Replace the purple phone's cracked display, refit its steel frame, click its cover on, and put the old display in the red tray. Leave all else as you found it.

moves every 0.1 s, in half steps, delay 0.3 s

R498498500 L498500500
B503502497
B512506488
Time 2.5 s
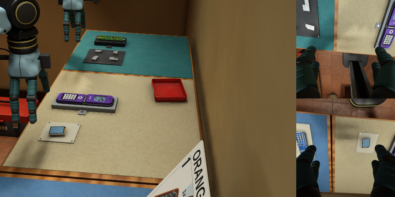C531 R433605416500600500498500600112t519434631i519566631m481566631r481434631e376561366 L439602526500600500503500400112t519566631i519434631m481434631r481566631e387558582

R500500502 L500500502 B524512477
B535518467
B543522459
B548524454
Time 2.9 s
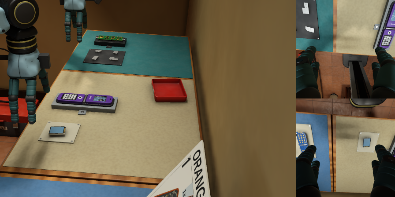C531 R435605414500600500501500600112t519434631i519566631m481566631r481434631e377561367 L444602524500600500499500400112t519566631i519434631m481434631r481566631e396558582

B549524453
B548523454
B543521459
B535517466
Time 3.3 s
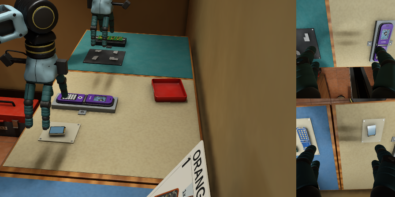C531 R446605410500600500514500599112t519434631i519566631m481566631r481434631e382561370 L470603518499600500486500401112t519566631i519434631m481434631r481566631e428558581

B524512476
B512506488
hold
hold
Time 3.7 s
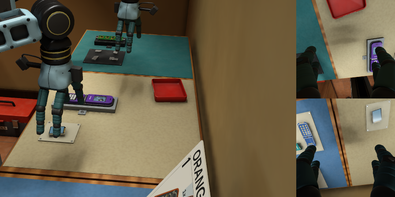C531 R454605404499600500524500597112t519434631i519566631m481566631r481434631e385561371 L489603509499600500476500403112t519566631i519434631m481434631r481566631e453558577

hold
hold
hold
hold
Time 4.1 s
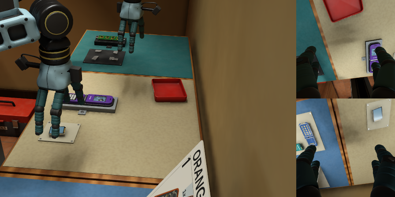C531 R452605404500600500525500597112t519434631i519566631m481566631r481434631e385561371 L488602509500600500476500403112t519566631i519434631m481434631r481566631e454558576

hold
hold
hold
hold
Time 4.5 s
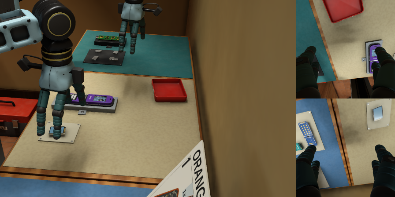C531 R454605404500600500525500597112t519434631i519566631m481566631r481434631e385561371 L489602509500600500476500403112t519566631i519434631m481434631r481566631e454558576

R497500505500498500500 L498500500t500499500i500501500m500501500r500499500
R490504522500486500500 L495504495t500488500i500512500m500512500r500488500
R482510544500472500500 L490508490500498500500
R475514562500460498500 L485514482500496500500t500489500i500511500m500511500r500489500
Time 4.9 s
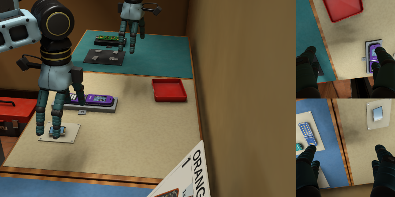C531 R453605404500600500525500597112t519434631i519566631m481566631r481434631e385561371 L489602509500600500476500403112t519566631i519434631m481434631r481566631e454558576

R472518570500454498500 L480518477t500489500i500511500m500511500r500489500
R470518572500452500500 L476522470500496500500t500489500i500511500m500511500r500489500
R470518572498452500500 L474524466500494500500t500496501i500507501m500507501r500493501
R470518572500452500500 L473528462500494500500t500483499i500528498m500528498r500472498
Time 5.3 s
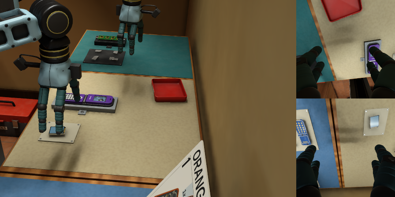C531 R450607413501600500505500600112t519434631i519566631m481566631r481434631e386562372 L487604506500600500477500403088t519551631i519448631m481448631r481553631e455559575

R470520572500452500500 L470528461498494500500t500496500i500506500m500506500r500494500
R470518572500452500500 L470528461498494498500t500480497i500528495m500528495r500472495
R470518572500452500500 L470528461500492498500t500507499i500490499m500490499r500510499
R470518572500452500500 L470530461500492500500t500508500
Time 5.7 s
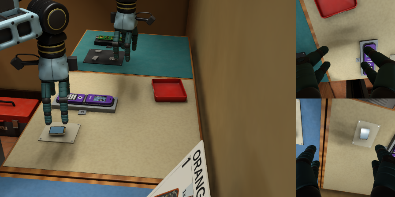C531 R445611425501600499477501597112t519434631i519566631m481566631r481434631e390563373 L483609499500600501480500402054t519537632i519467632m481467632r481533632e457561571

R470518572500452500500 L470530461500494500500
R472518572500454498500e541498525 L472532460498494500500
R472518572500454498500e541502523 L471532463498494500500
R470518572500452500500e544502529 L471534465498494500500
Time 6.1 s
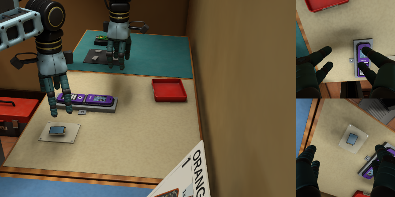C531 R441614437501600499450502587112t519434631i519566631m481566631r481434631e396564376 L478614493500600501484501401066t519542631i519460631m481460631r481540631e458562566

R470520572500452500500 L472534467500494500500
R472522572500452500500 L472538467500494498500
R476522571500452500500 L472538469500492500500
R479524573500452500500 L473540472
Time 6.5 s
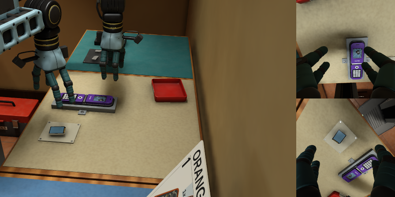C531 R436618449502600499428502570112t519434631i519566631m481566631r481434631e403564381 L473620486500600500488500401070t519543631i519457631m481457631r481543631e459565561

R483528574500452500500 L475538476498494500500
R487532574502452500500 L478536482
R490534571502452500500 L481532487
R494536568500452498500 L486526490500498498500
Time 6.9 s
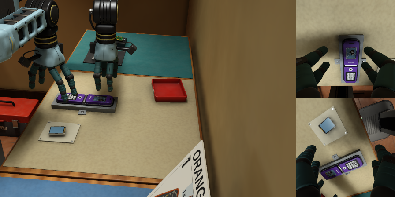C531 R433622461502600498411503546112t519434631i519566631m481566631r481434631e412566389 L469627481500600500492500400070t519543631i519457631m481457631r481543631e460568557

R498538567500454498500 L489522494
R501538563500462498500
R504536556502472498500
R503524538502482500500
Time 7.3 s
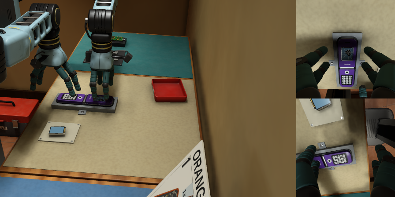C531 R432628473503600499402503520112t519434631i519566631m481566631r481434631e420569399 L467632479500600500493500400070t519543631i519457631m481457631r481543631e460570555

hold
hold
R498500500
hold
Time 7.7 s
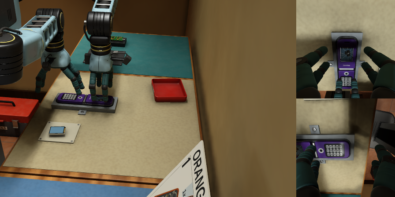C531 R433633481503600500400503506112t519434631i519566631m481566631r481434631e423572405 L467633479500600500493500400070t519543631i519457631m481457631r481543631e460571555

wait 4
R496498499
hold
hold
R498500500
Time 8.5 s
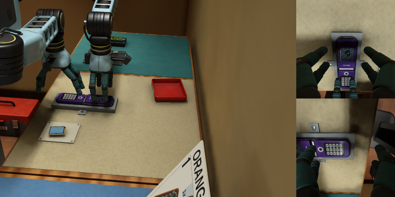C531 R433633481503600500400503506112t519434631i519566631m481566631r481434631e423572405 L467633479500600500493500400070t519543631i519457631m481457631r481543631e460571555

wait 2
R502504500 L491510497t500496499i500506500m500506500r500494500
R504510497 L485522497t500496499
R506516497498500498500 L487532496t500495500
R504520497 L492532499t500495500i500505500m500505500r500495500
R502520500 L496526501t500494500i500505500m500505500r500495500
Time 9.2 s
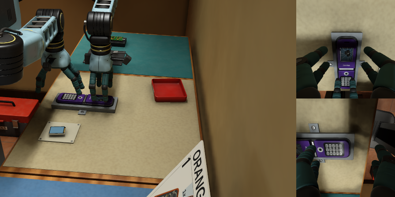C531 R433633481503600500400503506112t519434631i519566631m481566631r481434631e423572405 L466634479500600500493500400066t519541631i519459631m481459631r481541631e460571554

R500518500 L498518500t500495500i500505500m500505500r500495500
R500518500 Lt500495500i500505500m500505500r500495500
R498520500 Lt500495500i500505500m500505500r500495500
R498520500 Lt500495500i500505500m500505500r500495500
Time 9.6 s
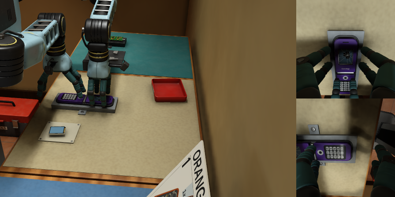C531 R434637480504600499400504506112t519434631i519566631m481566631r481434631e423574406 L465639478500600500493500400054t519535631i519465631m481465631r481535631e459574554

R498520500 Lt500495500i500505500m500505500r500495500
Lt500500501i500501500m500501500r500499500
R500516498t500502501r500502501 Lt500486496i500523494m500522494r500478494
Lt500472489i500542481m500542481r500458481
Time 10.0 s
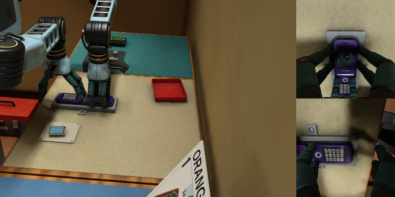C531 R434639480505600499400505506112t519433631i519566631m481566631r481433630e423575406 L465639478501600500493500400045t519530631i519469631m481469631r481530631e459574554

Rr500503502 Lt500462481i500553466m500553466r500448466
Rt500504502r500504502 Lt500464482r500449467
Lt500465483
hold
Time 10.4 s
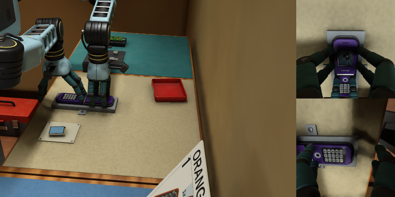C531 R434640480507600499400508506112t519432630i519566631m481566631r481432630e423575406 L465640478501600500493500400040t519527630i519471631m481471631r481528631e459574553

Rt500504502r500505502
R500516500
R500518500t500505502
R500522500t500505501r500505502 L500496502
R500522498 L500494502
R500524498r500506502 L500492502
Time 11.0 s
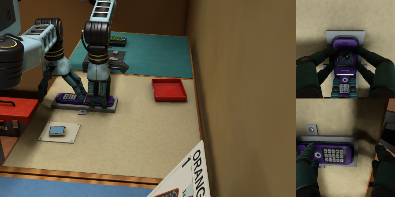C531 R434640480508600499401508506112t519433631i519566631m481566631r481433631e423575406 L465640478500600500493500400040t519527630i519471631m481471631r481527631e459574553

L500490502
Rt500506503 L500488502
Rr500507503 L500490502
L502492500
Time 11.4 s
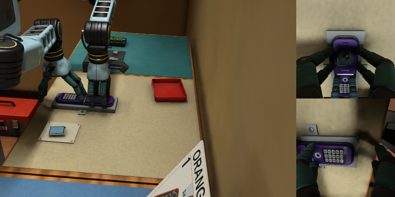C531 R434640480510600499401510506112t519433630i519566631m481566631r481432630e423575406 L465639478500600500493500400040t519527630i519471631m481471631r481527630e459574554

Rt499507503 L502492500
Rr500508504 L502492500
R500522498t499508503 L502490500
Rr500509504 L502488500
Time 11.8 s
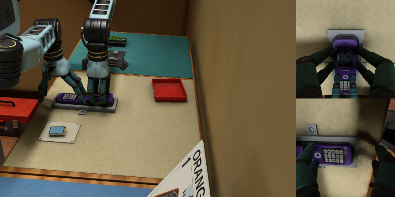C531 R434640480510599499401510506112t519432631i519566631m481566631r481432630e423575406 L465637478501600500493500400040t519527630i519471631m481471631r481527630e459573554

Rt500508503r500509503 L500486500
L502482510
Rt500508503r500509503 L507478527500500502500
R500518500r500510503 L512478555
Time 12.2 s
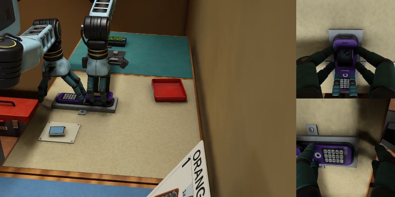C531 R434640480511599499401511506112t518433631i519566631m481566631r481432631e423575406 L465635478501600500493500400040t519527630i519471631m481471631r481527630e459572554

R500508500t500509503 L518486586
R500498500 L521506602e481494597
R498488498 L521534602e476504592
R496482499r500508503 L513554581e478512569
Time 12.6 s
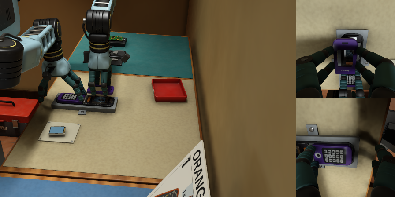C531 R434640480510599499401510506112t519434631i519566631m481566631r481434631e423575406 L466632486500600500493500400040t519527630i519471631m481471631r481527630e459571562

R494478499t500505502 L505560552
R494480499t500501501r500503502 L500552524
Rt500495499r500496499 L499536508
Rt500494498r500493498 L498522502
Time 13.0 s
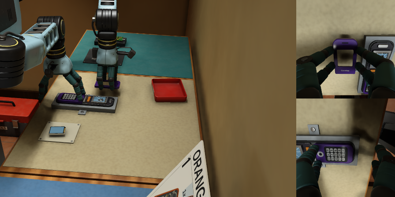C531 R434637480505600499400505506109t519441633i519566631m481566631r481441633e423574405 L469639501500600500493500400040t519527630i519471631m481471631r481527630e455572575

Rt500495498
Rr500495498
hold
hold
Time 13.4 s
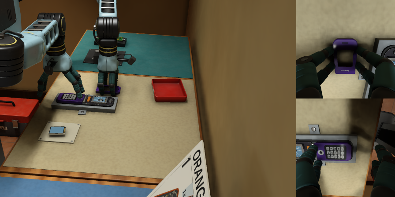C531 R434636480504600499400504506112t519436632i519566631m481566631r481436632e423573405 L469644502500600500493500400040t519527630i519471631m481471631r481527631e455574575

L498500498t500481494i500531488m500531488r500471488
L498498498t500499500i500499500m500499500r500499500
L498494500t500502500i500498500m500498500r500502500
L498486498t500504500i500496500m500496500r500504500
L497466494t500506500i500496500m500496500r500506500
L495448485t500506501i500496500m500496500r500506500
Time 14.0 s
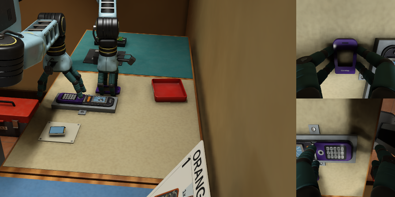C531 R434636480504600499400504506112t519434632i519566631m481566631r481434631e423573405 L469644502500600500493500400044t519528630i519468631m481469631r481529631e455574575

L491436461t500504501i500498500m500498500r500504500
L486436433
L479452408500500500500
L477470396
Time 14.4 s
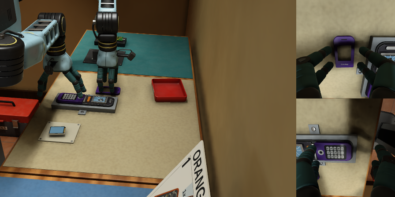C531 R434636480504600499400504506112t519434632i519566631m481566631r481434631e423573405 L469637499500600500493500400054t519535631i519465631m481465631r481534631e456571574

L477492409
L481506430
L489510459
hold
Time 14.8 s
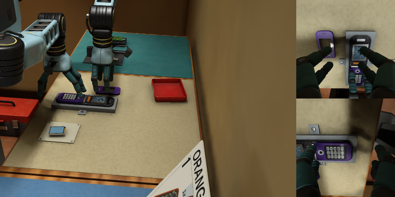C531 R434636480504600499400504506112t519434632i519566631m481566631r481434631e423573405 L466630483500600500493500400055t519535631i519465631m481465631r481535631e459570559

hold
hold
L498504500t500495500i500505500m500505500r500495500
L498508498
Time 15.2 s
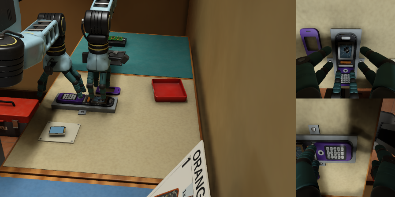C531 R434636480504600499400504506112t519434632i519566631m481566631r481434631e423573405 L465632478500600500493500400055t519535631i519465631m481465631r481535631e460570554

L498510498t500495500i500505500m500505500
L498512498t500495500i500505500m500505500r500495500
L498512500t500495500i500505500m500505500r500496500
L498514500t500495500i500505500m500505500r500496500
L498516500t500495500i500505500m500505500r500496500
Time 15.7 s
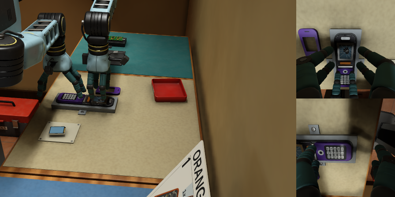C531 R434636480504600499400504506112t519434632i519566631m481566631r481434631e423573405 L465633478500600500493500400045t519530631i519469631m481470631r481531631e460571554

L498518500t500495500i500505500m500505500r500496500
L498518500t500495500i500505500m500505500r500496500
L500514500t500495500i500505500m500505500r500496500
Lt500495500i500505500m500505500r500496500
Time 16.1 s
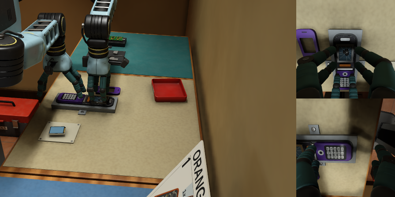C531 R434636480504600499400504506112t519434632i519566631m481566631r481434631e423573405 L465636478500600500493500400033t519524631i519475631m481475631r481526631e459572554

Lt500495500i500505500m500505500r500496500
Lt500495500i500505500m500505500r500496500
R500500500 Lt500499500i500500499m500499500r500496500
L498504500i500500499r500496501
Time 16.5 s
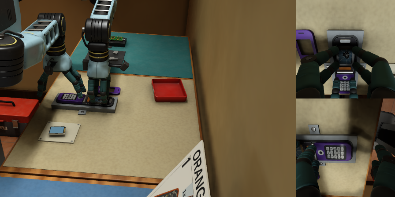C531 R434636480504600499400504506112t519434632i519566631m481566631r481434631e423573405 L465638478500600500493500400022t519518631i519480631m481481631r481522631e459573554

Lt500497499i500503499m500503499r500499500
Lt500494498i500508498m500508498r500495498
Lt500491497i500514496m500513496r500491496
Rt500511500i500488500m500488500r500512500 L498498500t500490496i500516495m500516495r500488495
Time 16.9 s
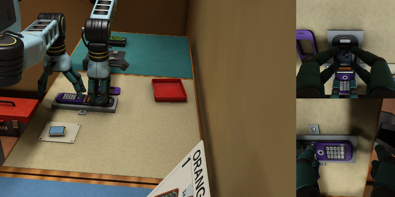C531 R434636480504600499400504506112t519434632i519566631m481566631r481434631e423573405 L465638478500600500493500400022t519517631i519480631m481480631r481518631e459573554

L498486500
R498494500t500510499i500489499m500489499r500511499 L498474486
R494486501t500509499i500490499m500490499r500510499 L500464465
R493476495500508500500t500510500i500489500m500489500r500511500 L503466436
R491470483502522500500t500511500i500488500m500488500r500512500 L504478410
R493470471502536500500t500512500i500488500m500488500r500512500 L506502397
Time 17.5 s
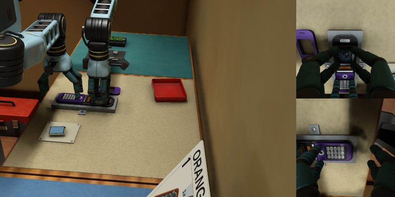C531 R434635480504600499400504506091t519446631i519554631m481554631r481446631e423573405 L465635477500600500493500400021t519518631i519480631m481481631r481518631e460572552

R493472463502542500500t500511500i500488500m500488500r500512500 L505530404
R496476458500546502500t500511500i500488500m500488500r500512500e479484463 L503550426
R498480456500546502500t500503500i500497500m500497500r500503500 L502556457
R502486455500546502500t500511498i500484497m500484497r500516497 L501546482
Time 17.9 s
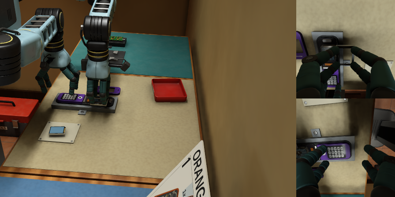C531 R433631477504600500402504520064t519460631i519540631m481540631r481459631e421571401 L466633462499600500493500400021t519518631i519480631m481481631r481518631e458572536

R502490455500544502500t500505500i500495500m500495500r500505500 L499534496
R503494463500536500500t500503500i500496500m500496500r500504500 L500518500
R500496478500522500500i500502501m500502501
hold
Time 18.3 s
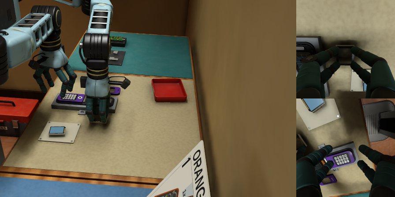C531 R433628469503600499411503545041t519471631i519528630m481528630r481471630e417569394 L467641455499600501493500400021t519518631i519480631m481481631r481518631e456576529

hold
hold
hold
hold
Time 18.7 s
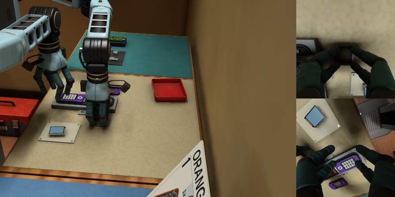C531 R433627465503600499417503556041t519471631i519528631m481528631r481472631e415569392 L467643454500600500493500400021t519518631i519480631m481481631r481518631e456576529

R503502485500516500500 L498500502t500491497i500513495m500513495r500490496
R505504471500530500500 L498498502t500499499i500505498m500504498r500498499
R507504458500542500500 L498494500t500508500i500495500m500494500r500507500
R506504454500546500500 L496486503t500511500i500491500m500491500r500510500
R508506452500546502500 L495468507t500510500i500490500m500489500r500510500
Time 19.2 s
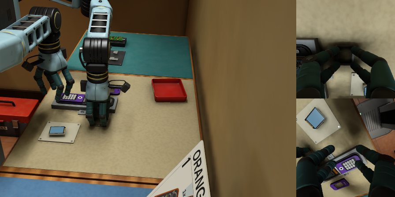C531 R434627463502600499422502562041t519471631i519528631m481528631r481472631e413569390 L467643455500600500493500400022t519518631i519481631m481481631r481518631e456576529

R508506454500546502500 L495452519t500505500m500494500
R508506454500546502500 L496442543i500497500
R506506454500546500500 L492444570r500501500
R506508454500546500500 L491458595500500500500
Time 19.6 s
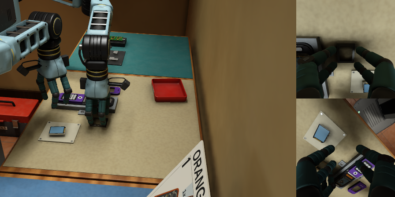C531 R435629455501600499441501581041t519471631i519528631m481528631r481472631e408570385 L466638455500600500493500400040t519529631i519472631m481472631r481528631e457574531

R506510456500546500500 L488476604
R508512456500548500500 L490496593
R508514456500546500500 L491510571
R507520460500540500500 L493512542e499500539
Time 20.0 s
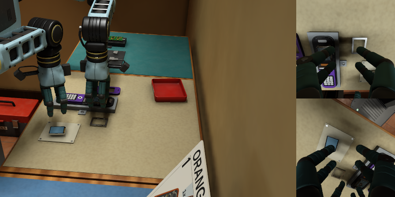C531 R437630447501600500465501594041t519471631i519528631m481528631r481472631e401571380 L465631469501600499493499400041t519529631i519471631m481472631r481529631e460571545

R504524467500530500500 Le499498516
R502520479500518500500
L498500502
hold
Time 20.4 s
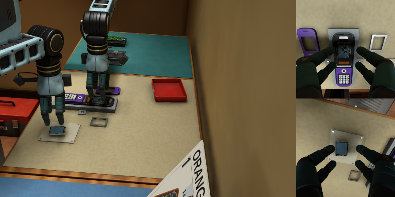C531 R438633440501600500489500599041t519471631i519528631m481528631r481472631e396572377 L464632478500600499494499400041t519529631i519471631m481472631r481529631e460571554

hold
hold
hold
hold
hold
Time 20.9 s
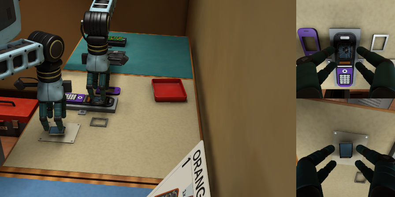C531 R438635439500600500493500600041t519471631i519528631m481528631r481472631e395572376 L464632478500600500493500400041t519529631i519471631m481472631r481529631e460570554

R498498502
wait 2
R499508504t500505500i500495500m500495500r500505500 L499506504t500495500i500505500m500505500r500496500
R501516504 L499514506
R501522504t500505500i500495500m500495500 L499520504t500495500i500505500r500496500
R500524502t500505500i500495500m500495500r500504500 L499522504t500495500i500505500m500505500r500496500
R498522500500502500500t500505500i500495500m500495500r500504500 L498522502t500495500i500505500m500505500r500496500
R498518500t500505500i500495500m500495500r500504500 L498518502t500495500i500505500r500496500
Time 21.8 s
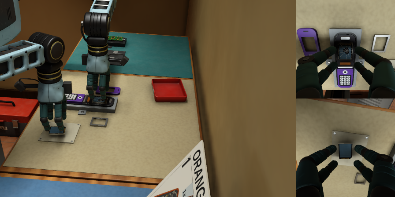C531 R439637439500600500492500600032t519476631i519524631m481524631r481476631e396573377 L464634478500600500493500400032t519524631i519476631m481476631r481526631e459571554

R498512500t500505500i500495500m500495500r500504500 L498514500t500495500i500505500m500505500r500496500
R498508502500500500500t500505500i500495500m500495500r500504500 L498510500t500495500i500505500m500505500r500496500
Rt500505500i500495500m500495500r500504500 Lt500495500i500505500r500496500
Rt500501500i500495500m500495500r500504500 L498504502t500495500i500505500m500505500r500496500
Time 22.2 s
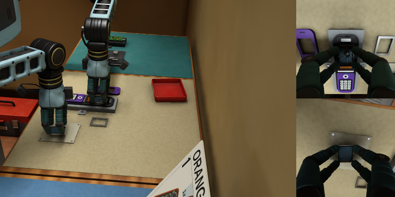C531 R439640439500600500493500600020t519482631i519518631m481518631r481480631e396574377 L464638478500600500493500400021t519518631i519481631m481481631r481521631e459573554

Rt500499500i500499500m500495500r500504500 Lt500501500i500505500r500496500
Rt500502500i500498500m500499500r500501500 Li500500499m500499500r500496501
Rt500505499i500494498m500494498r500506498 Lt500497499i500502499m500502499r500499500
Rt500509497i500489496m500490496r500511496 Lt500493498i500507498m500506498r500495498
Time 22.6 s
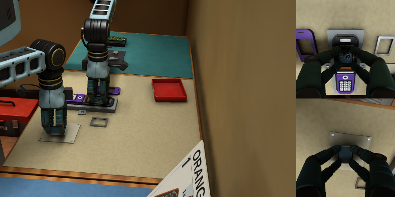C531 R439640439500600500493500600016t519483631i519515631m481515631r481483631e396574377 L464638478500600500493500400016t519516632i519484632m481484631r481517631e459573554

Rt500510496i500486494m500487494r500514495 Lt500491497i500512496m500512496r500490496
Lt500489496i500515495m500514495r500488495
R498496500 L500498502
R500482502 L503484504
R509466515 L518472511
R521450539500504500500 L545462524
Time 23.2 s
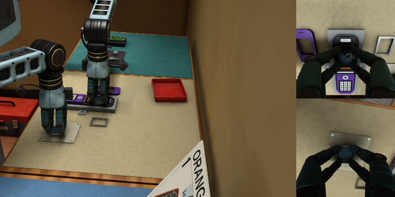C531 R439640439500600500493500600016t519484631i519516631m481515631r481483631e396575377 L464638478500600500493500400016t519516631i519484631m481484631r481516631e459573554

R538452566500506500500e569482544 L576466539
R555462592500508500500 L601476553
R566476606500508500500 L614488559
R569486613500508500500 L621492559
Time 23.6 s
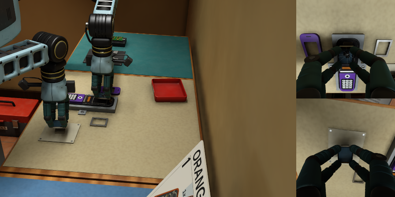C531 R442634444500600500495500600016t519484631i519516631m481515631r481483631e401573380 L471633481500600500493500400016t519515631i519484632m481484631r481516631e459571557

R570492615500508500500 L621494559
R570494615500508498500 L621494559
R562500605502506498500 L621496561
R550510584502506498500 L619498560
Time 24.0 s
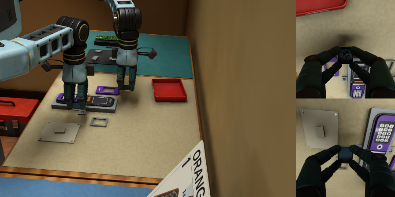C531 R454631462499600499500501600016t519484631i519516631m481515631r481483631e418572396 L491631491499600500493499400016t519515631i519484632m481484631r481516631e459570560

R533514557 L607500554
R518510529 L589504543
L560504528
L531504515
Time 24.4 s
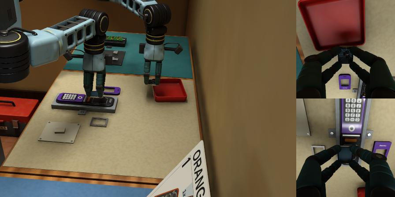C531 R463632478499600499503501600016t519484631i519516631m481515631r481483631e426573412 L512631501499600499493499400016t519515631i519484632m481484631r481516631e459570557

hold
hold
hold
hold
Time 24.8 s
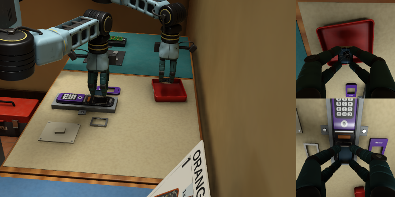C531 R464632479500600500503500600016t519484631i519516631m481515631r481483631e427573413 L520632505499600499493499400016t519515631i519484632m481484631r481516631e460571553

hold
hold
R497500496 L496498499
hold
R497500496 L496498499
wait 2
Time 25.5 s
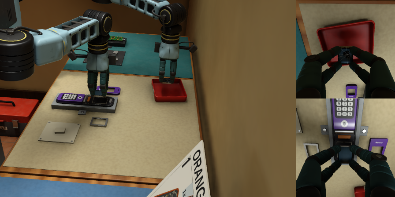C531 R464632479500600500503500600016t519484631i519516631m481515631r481483631e426573413 L520632505500600500493500400016t519515631i519484632m481484631r481516631e460571553

hold
R498514498
R497526496
R497530496
R497522496
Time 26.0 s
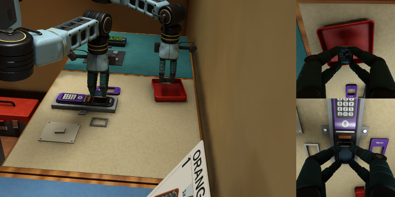C531 R464633479500600500503500600016t519484631i519516631m481515631r481483631e426574412 L520632505500600500493500400016t519515631i519484632m481484631r481516631e460571553

R498514498
R498510498
hold
hold
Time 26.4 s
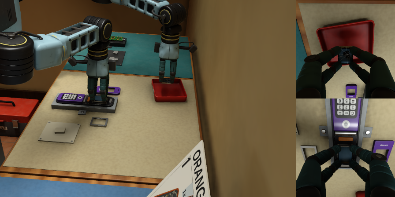C531 R464637478500600500503500600016t519484631i519516631m481515631r481483631e426576412 L520632505500600500493500400016t519515631i519484632m481484631r481516631e460571553

hold
Rt500508497i500488496m500489496r500511496
R498498498t500499499i500499498m500500498r500501498
R498490498t500488500i500511500m500512500r500490500
R499480494t500485500i500516500m500517500r500486500
R503468469500502498500t500487500r500486500
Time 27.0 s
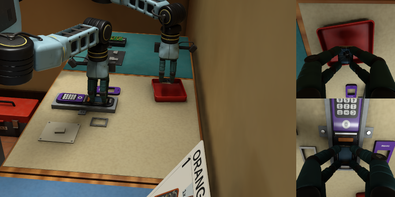C531 R464638478500600500503500600016t519484631i519516631m481515631r481483631e426576412 L520632505500600500493500400016t519515631i519484632m481484631r481516631e460571553

R505462438r500492500
R509472403500504500500
R509490382
R509516395
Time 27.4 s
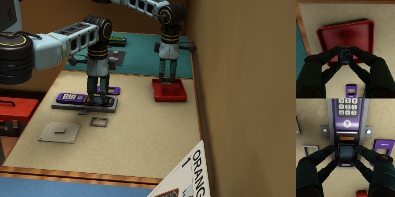C531 R465635476500600500504500600043t519470631i519529631m481529631r481471631e425574409 L520632505500600500493500400016t519515631i519484632m481484631r481516631e460571553

R506534424500502500500
R503532461
hold
hold
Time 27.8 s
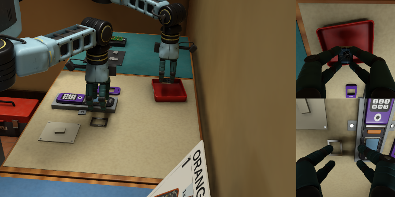C531 R466634458500600500505500600047t519468631i519531631m481532631r481469631e418574397 L520632504500600500493500400016t519515631i519484632m481484631r481516631e460571553

hold
hold
hold
hold
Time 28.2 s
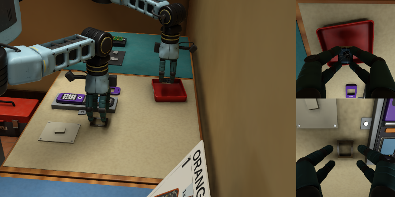C531 R467637455500600500506500600047t519468631i519531631m481532631r481469631e418575396 L520632505500600500493500400016t519515631i519484632m481484631r481516631e460571553

hold
hold
R498498502
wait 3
R498508498500502500500t500505500i500495500m500495500r500505500
R495516497
R495522497t500505500i500495500m500495500
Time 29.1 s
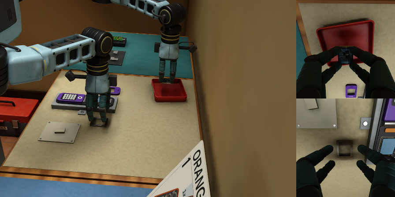C531 R467637455500600500506500600047t519468631i519531631m481532631r481469631e418575397 L520632505500600500493500400016t519515631i519484632m481484631r481516631e460571553

R497522496t500505500i500495500m500495500r500505500
R498522498t500505500i500495500m500495500r500505500
R498520500t500505500i500495500m500495500r500505500
R498514500t500505500i500495500m500495500r500505500
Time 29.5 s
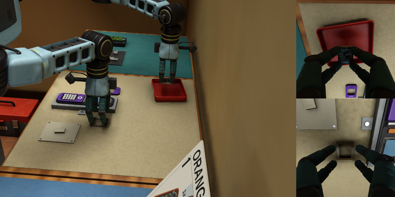C531 R467640454500600500507500600036t519474631i519526631m481526631r481474631e418576396 L520632505500600500493500400016t519515631i519484632m481484631r481516631e460571553

R498508500t500505500i500495500m500495500r500505500
R498504500t500505500i500495500m500495500r500505500
Rt500505500i500495500m500495500r500505500
Rt500499500i500495500m500495500r500499500
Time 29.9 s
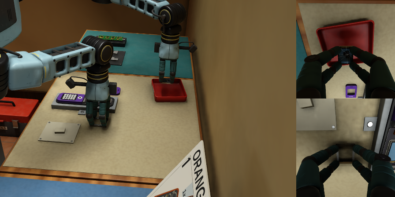C531 R467643454500600500507500600024t519480631i519521631m481521631r481480631e417577397 L520632505500600500493500400016t519515631i519484632m481484631r481516631e460571553

Rt500502499i500497499m500497499r500503499
Rt500506498i500492497m500493497r500508497
Rt500510497i500488495m500488495r500513495
Ri500486495m500487495r500515495
Rt500510497
R498496500
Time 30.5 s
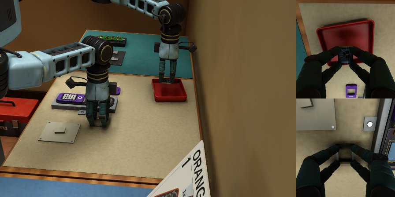C531 R467643454500600500507500600021t519481631i519518631m481518631r481481631e418577397 L520632505500600500493500400016t519515631i519484632m481484631r481516631e460571553

R496482501
R496460513
R494434536
R492432569500498500500
R490446601
R488472612e542486576
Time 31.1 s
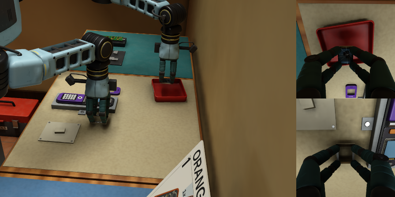C531 R467637456500600500507500600021t519481631i519518631m481518631r481481631e418575397 L520632504500600500493500400016t519515631i519484632m481484631r481516631e460571553

R488496602
R490506571
R493506538
R496502513
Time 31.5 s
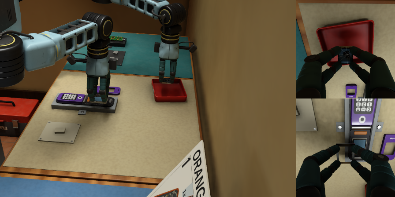C531 R465631473500600500506500600021t519481631i519518631m481518631r481481631e425572409 L520632505500600500493500400016t519515631i519484632m481484631r481516631e460570553

hold
hold
hold
R498514498
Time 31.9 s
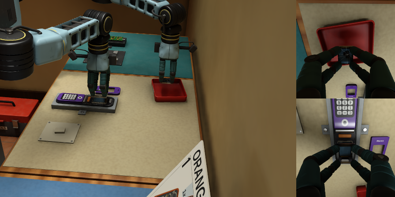C531 R465632478500600500506500600021t519481631i519518631m481518631r481481631e426573412 L520632505500600500493500400016t519515631i519484632m481484631r481516631e460570553

R498528498
R498530498500498500500
R498524498
R498516498
R498512498
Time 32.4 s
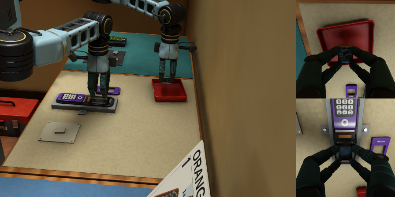C531 R465635478500600500506500600021t519481631i519518631m481518631r481481631e426574412 L520632505500600500493500400016t519515631i519484632m481484631r481516631e460570553

hold
hold
hold
R500502498
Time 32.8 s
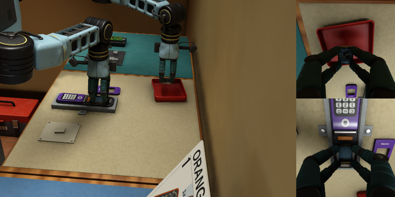C531 R465637478500600500505500600021t519481631i519519631m481519631r481481631e426575413 L520632505500600500493500400016t519515631i519484632m481484631r481516631e460570553

R500500498
R500500498502502500500
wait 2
R498502498
R498504498
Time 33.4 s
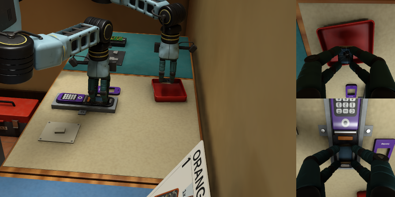C531 R465637478500600500506500600021t519481631i519519631m481519631r481481631e426575412 L520632505500600500493500400016t519515631i519484632m481484631r481516631e460571553

hold
hold
R498500498
R498498498
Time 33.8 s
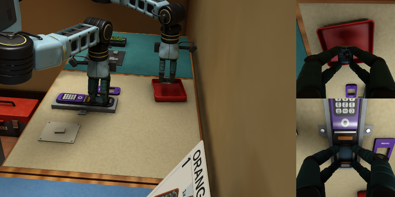C531 R465638478500600500506500600021t519481631i519519631m481519631r481481631e426575412 L520632505500600500493500400016t519515631i519484632m481484631r481516631e460571553

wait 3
R498500498
R500500498
R499500496
R497500496
R495500497
R496500501
R496500503
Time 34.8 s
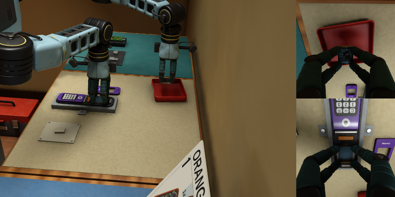C531 R465638478500600501506499600021t519482631i519519631m481519631r481482631e426575412 L520632505500600500493500400016t519515631i519484632m481484631r481516631e460570553

R498500502
R500500502
R500502500
R498502498
hold
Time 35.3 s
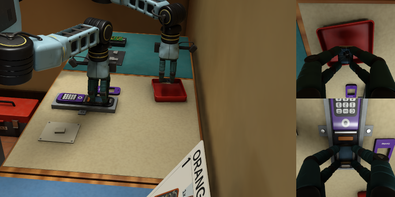C531 R465638478500600500506500600021t519482631i519519631m481519631r481482631e426575412 L520632505500600500493500400016t519515631i519484632m481484631r481516631e460570553

hold
R498500498t500509497i500486495r500513495
R498498498t500503498i500493497m500493497r500507497
R498490498t500492500i500506500m500506500r500494500
R499482504t500485500i500515500m500515500r500485500
R504470532t500484500i500517500m500517500r500483500
R510464565t500490500i500512500m500512500r500488500
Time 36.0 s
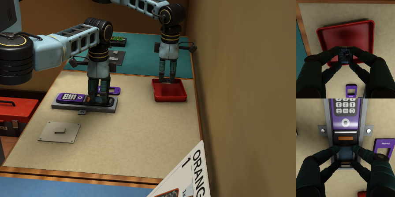C531 R465637478500600500506500600022t519481630i519519631m481519631r481481631e426575412 L520632505500600500493500400016t519515631i519484632m481484631r481516631e460571553

R518472598
R521488618
R517514605
R512530577500500498500
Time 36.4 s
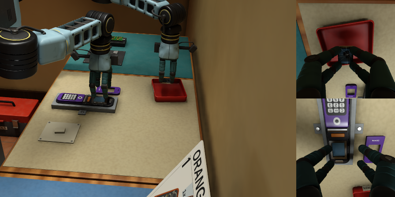C531 R467632487500600500506500600052t519465631i519534631m481534631r481466631e429573420 L520632504500600500493500400016t519515631i519484632m481484631r481516631e460570553

R506528542
R501516516
hold
hold
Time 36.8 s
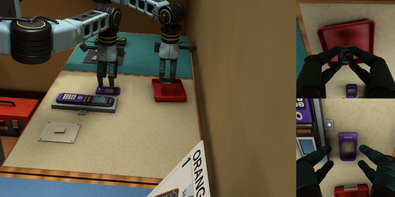C531 R470636501499600499506501600053t519465631i519535631m481535631r481466631e430575436 L520632505500600500493500400016t519515631i519484632m481484631r481516631e460570553

hold
hold
hold
hold
R497500496
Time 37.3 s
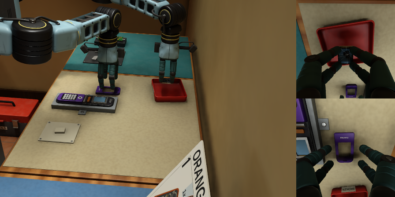C531 R470637502500600500506500600053t519465631i519535631m481535631r481466631e430575437 L520632505500600500493500400016t519515631i519484632m481484631r481516631e460570553

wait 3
R497506496500498500500t500505500i500495500m500495500r500505500
R497514494
R497520494t500505500i500495500m500495500
R497522496t500505500i500495500m500495500r500505500
R498520498t500505500i500495500m500495500r500505500
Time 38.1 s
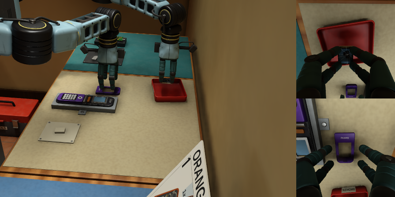C531 R470638502500600500505500600047t519469631i519532631m481532631r481468631e430576436 L520632505500600500493500400016t519515631i519484632m481484631r481516631e460570553

R498518498t500505500i500495500m500495500
R498514498t500505500i500495500m500495500r500505500
R498510498t500505500i500495500m500495500r500505500
Rt500505500i500495500m500495500
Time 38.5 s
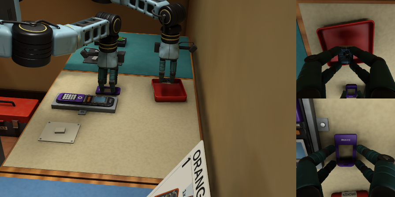C531 R470641501500600500505500600036t519474631i519527631m481527631r481473631e430577436 L520632505500600500493500400016t519515631i519484632m481484631r481516631e460570553

Rt500505500i500495500m500495500r500504500
Rt500501500i500494500m500495500r500504500
Rm500498500r500501500 L498498498
Ri500494500m500499500r500499500
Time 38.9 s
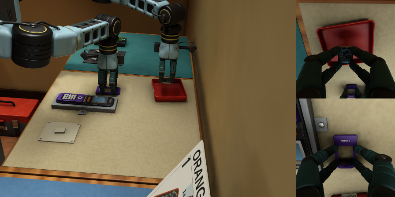C531 R470642501500600500505500600029t519478631i519523631m481522631r481478631e430578436 L520632505500600500493500400016t519515631i519484632m481484631r481516631e460570553

Rt500504499i500494498m500495498r500505499
Rt500509497i500488496m500489496r500512496
Rt500513496i500483493m500483494r500518494
R497496496i500482493m500482494
R497482496
R495460485
R489436463
R484434432
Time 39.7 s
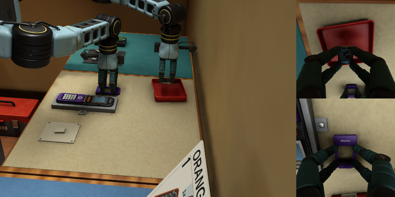C531 R470642501500600500505500600027t519478631i519522631m481522631r481478631e430578436 L520632505500600500493500400016t519515631i519484632m481484631r481516631e460571553

R477446398500502500500
R476470389
R478492400
R483506430
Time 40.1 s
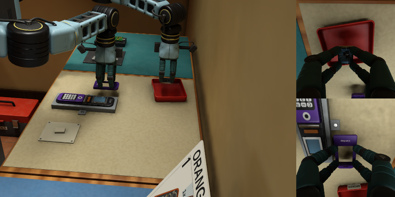C531 R468632492501600500505500600027t519478631i519522631m481522631r481478631e430573425 L520632505500600500493500400016t519515631i519484632m481484631r481516631e460570553

R489508461
hold
hold
hold
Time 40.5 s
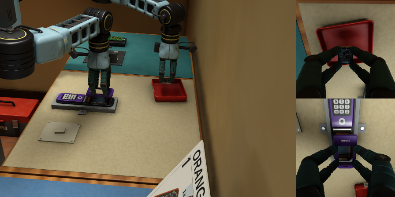C531 R465631478501600500506500600027t519478631i519522631m481522631r481478631e426573412 L520632504500600500493500400016t519515631i519484632m481484631r481516631e460570553

hold
R498512500500502500500
R496524501
R496528501
R498522500
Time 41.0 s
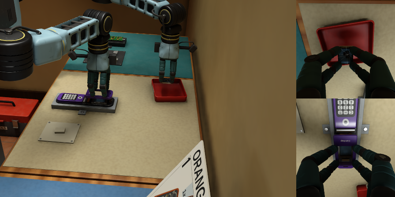C531 R465632478500600500506500600027t519478631i519522631m481522631r481478631e426573412 L520632505500600500493500400016t519515631i519484632m481484631r481516631e460570553

R498518500
R498516498
R498516498
R498516498
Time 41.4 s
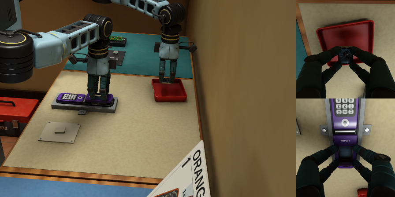C531 R465636478500600500507500600027t519478631i519522631m481522631r481478631e426575412 L520632505500600500493500400016t519515631i519484632m481484631r481516631e460570553

R498522498
R498526498
hold
hold
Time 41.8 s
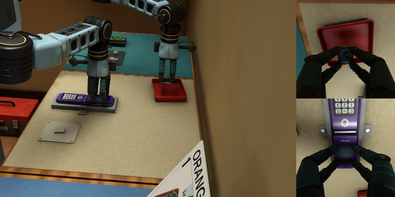C531 R465637478501600500507500600027t519478631i519522631m481522631r481478631e426575412 L519632505500600500493500400016t519515631i519484632m481484631r481516631e460570553

R498514498
R498506498
hold
R498504498
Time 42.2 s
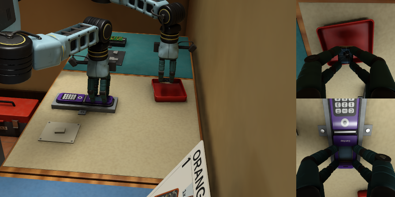C531 R465637478501600500507500600028t519478631i519522631m481522631r481478631e426575413 L519632505500600500493500400016t519515631i519484632m481484631r481516631e460571552

hold
hold
hold
R498502498
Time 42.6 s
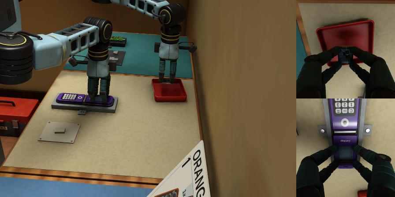C531 R465637478500600500507500600028t519478631i519522631m481522631r481478631e426575412 L520632505500600500493500400016t519515631i519484632m481484631r481516631e460571552

R498500498
R498498498
R498496498
R498494498
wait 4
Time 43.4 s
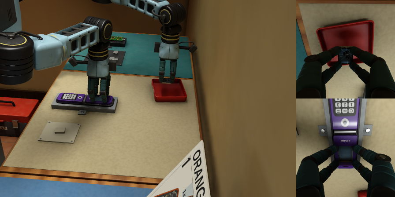C531 R465637478500600500507500600028t519478631i519522631m481522631r481478631e426575412 L520632505500600500493500400016t519515631i519484632m481484631r481516631e460570553

R498500498 L494520499
R498502498 L492542499
R498504498 L492552499
R498504500 L494550499
L496536499
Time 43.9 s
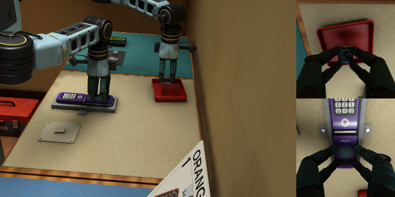C531 R465637478500600500507500600028t519478631i519522631m481522631r481478631e426575412 L520634504500600500493500400016t519515631i519484632m481484631r481516631e460572553

L496524499
hold
hold
R498502498
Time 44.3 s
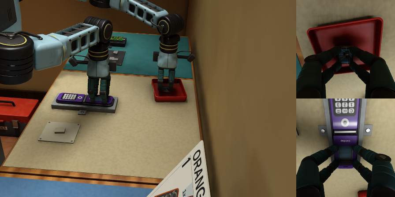C531 R465637478500600500507500600028t519478631i519522631m481522631r481478631e426575412 L519642504500600500493500400016t519515631i519484632m481484631r481516631e459575552

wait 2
R498500498t500510497i500484495m500485495r500515495 Lt500491497i500513495m500512495r500490496
R498498498t500501499i500496498m500496498r500504498 L496498501t500497498i500505497m500505497r500496498
R498494498t500491500i500509500m500509500r500492500 L496492501t500504500i500497499m500496500r500504500
R498486498t500487500i500513500m500513500r500487500 L496482501t500507500i500494500m500493500r500506500
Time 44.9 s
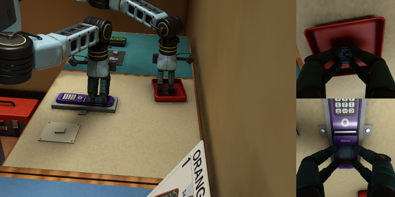C531 R465637478501600500507500600028t519478631i519522631m481522631r481478631e426575412 L519642504500600500493500400016t519516631i519484632m481484631r481516631e459575552

R495466497t500487500i500514500m500514500r500486500 L492456501t500508501i500492501m500492501r500507501
R490448492t500493500i500508500m500508500r500491500 L485430505t500504500i500495500m500495500
R480428479t500498500r500496500 L469408510i500498500m500498500r500502500
R471416465r500499500 L456396514
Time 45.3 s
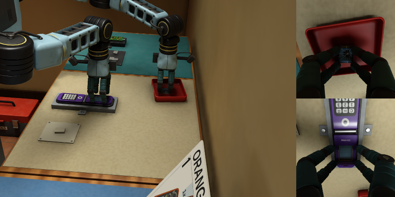C531 R465635478500600500507500600049t519467631i519532631m481532631r481468631e426574412 L519640504500600500493500400026t519521631i519480631m481479631r481521631e459574553

R458414449 L448406516e496456554
R452422440e480474459 L450426515e494464544
R452440440e469476441 L465456510
R460458450e471480454
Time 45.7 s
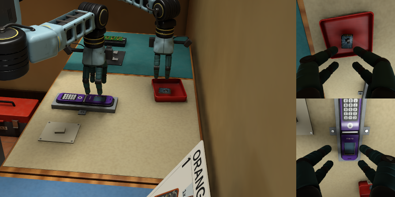C531 R461622473501600500507500600054t519465631i519535631m481535631r481465631e424569406 L513624506501600499493499400029t519523631i519478631m481477631r481523631e459567562

R476476466 L492494501
hold
hold
R496500501
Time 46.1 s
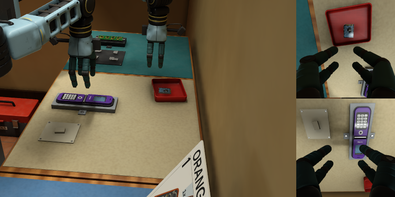C531 R454614464501600500507500600054t519465631i519535631m481535631r481465631e419565397 L509618507500600500493500400029t519523631i519478631m481477631r481523631e458564566

R496500501
hold
hold
hold
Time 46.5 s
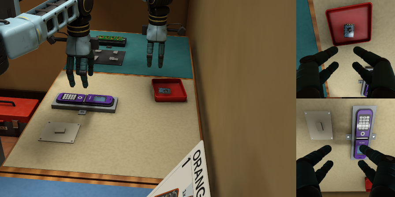C531 R454613464500600500507500600054t519465631i519535631m481535631r481465631e418565396 L509618508500600500493500400029t519523631i519478631m481477631r481523631e458564566

hold
hold
hold
hold
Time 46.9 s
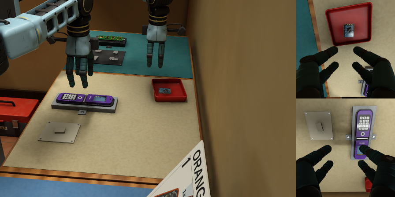C531 R454613464500600500507500600054t519465631i519535631m481535631r481465631e418565396 L509618508500600500493500400029t519523631i519478631m481477631r481523631e458564566

hold
hold
hold
hold
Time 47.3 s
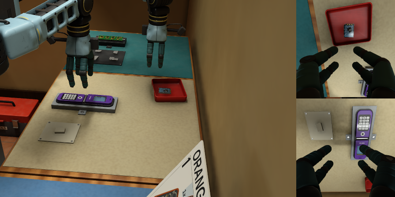C531 R454613464500600500507500600054t519465631i519535631m481535631r481465631e418565396 L509618508500600500493500400029t519523631i519478631m481477631r481523631e458564566

done
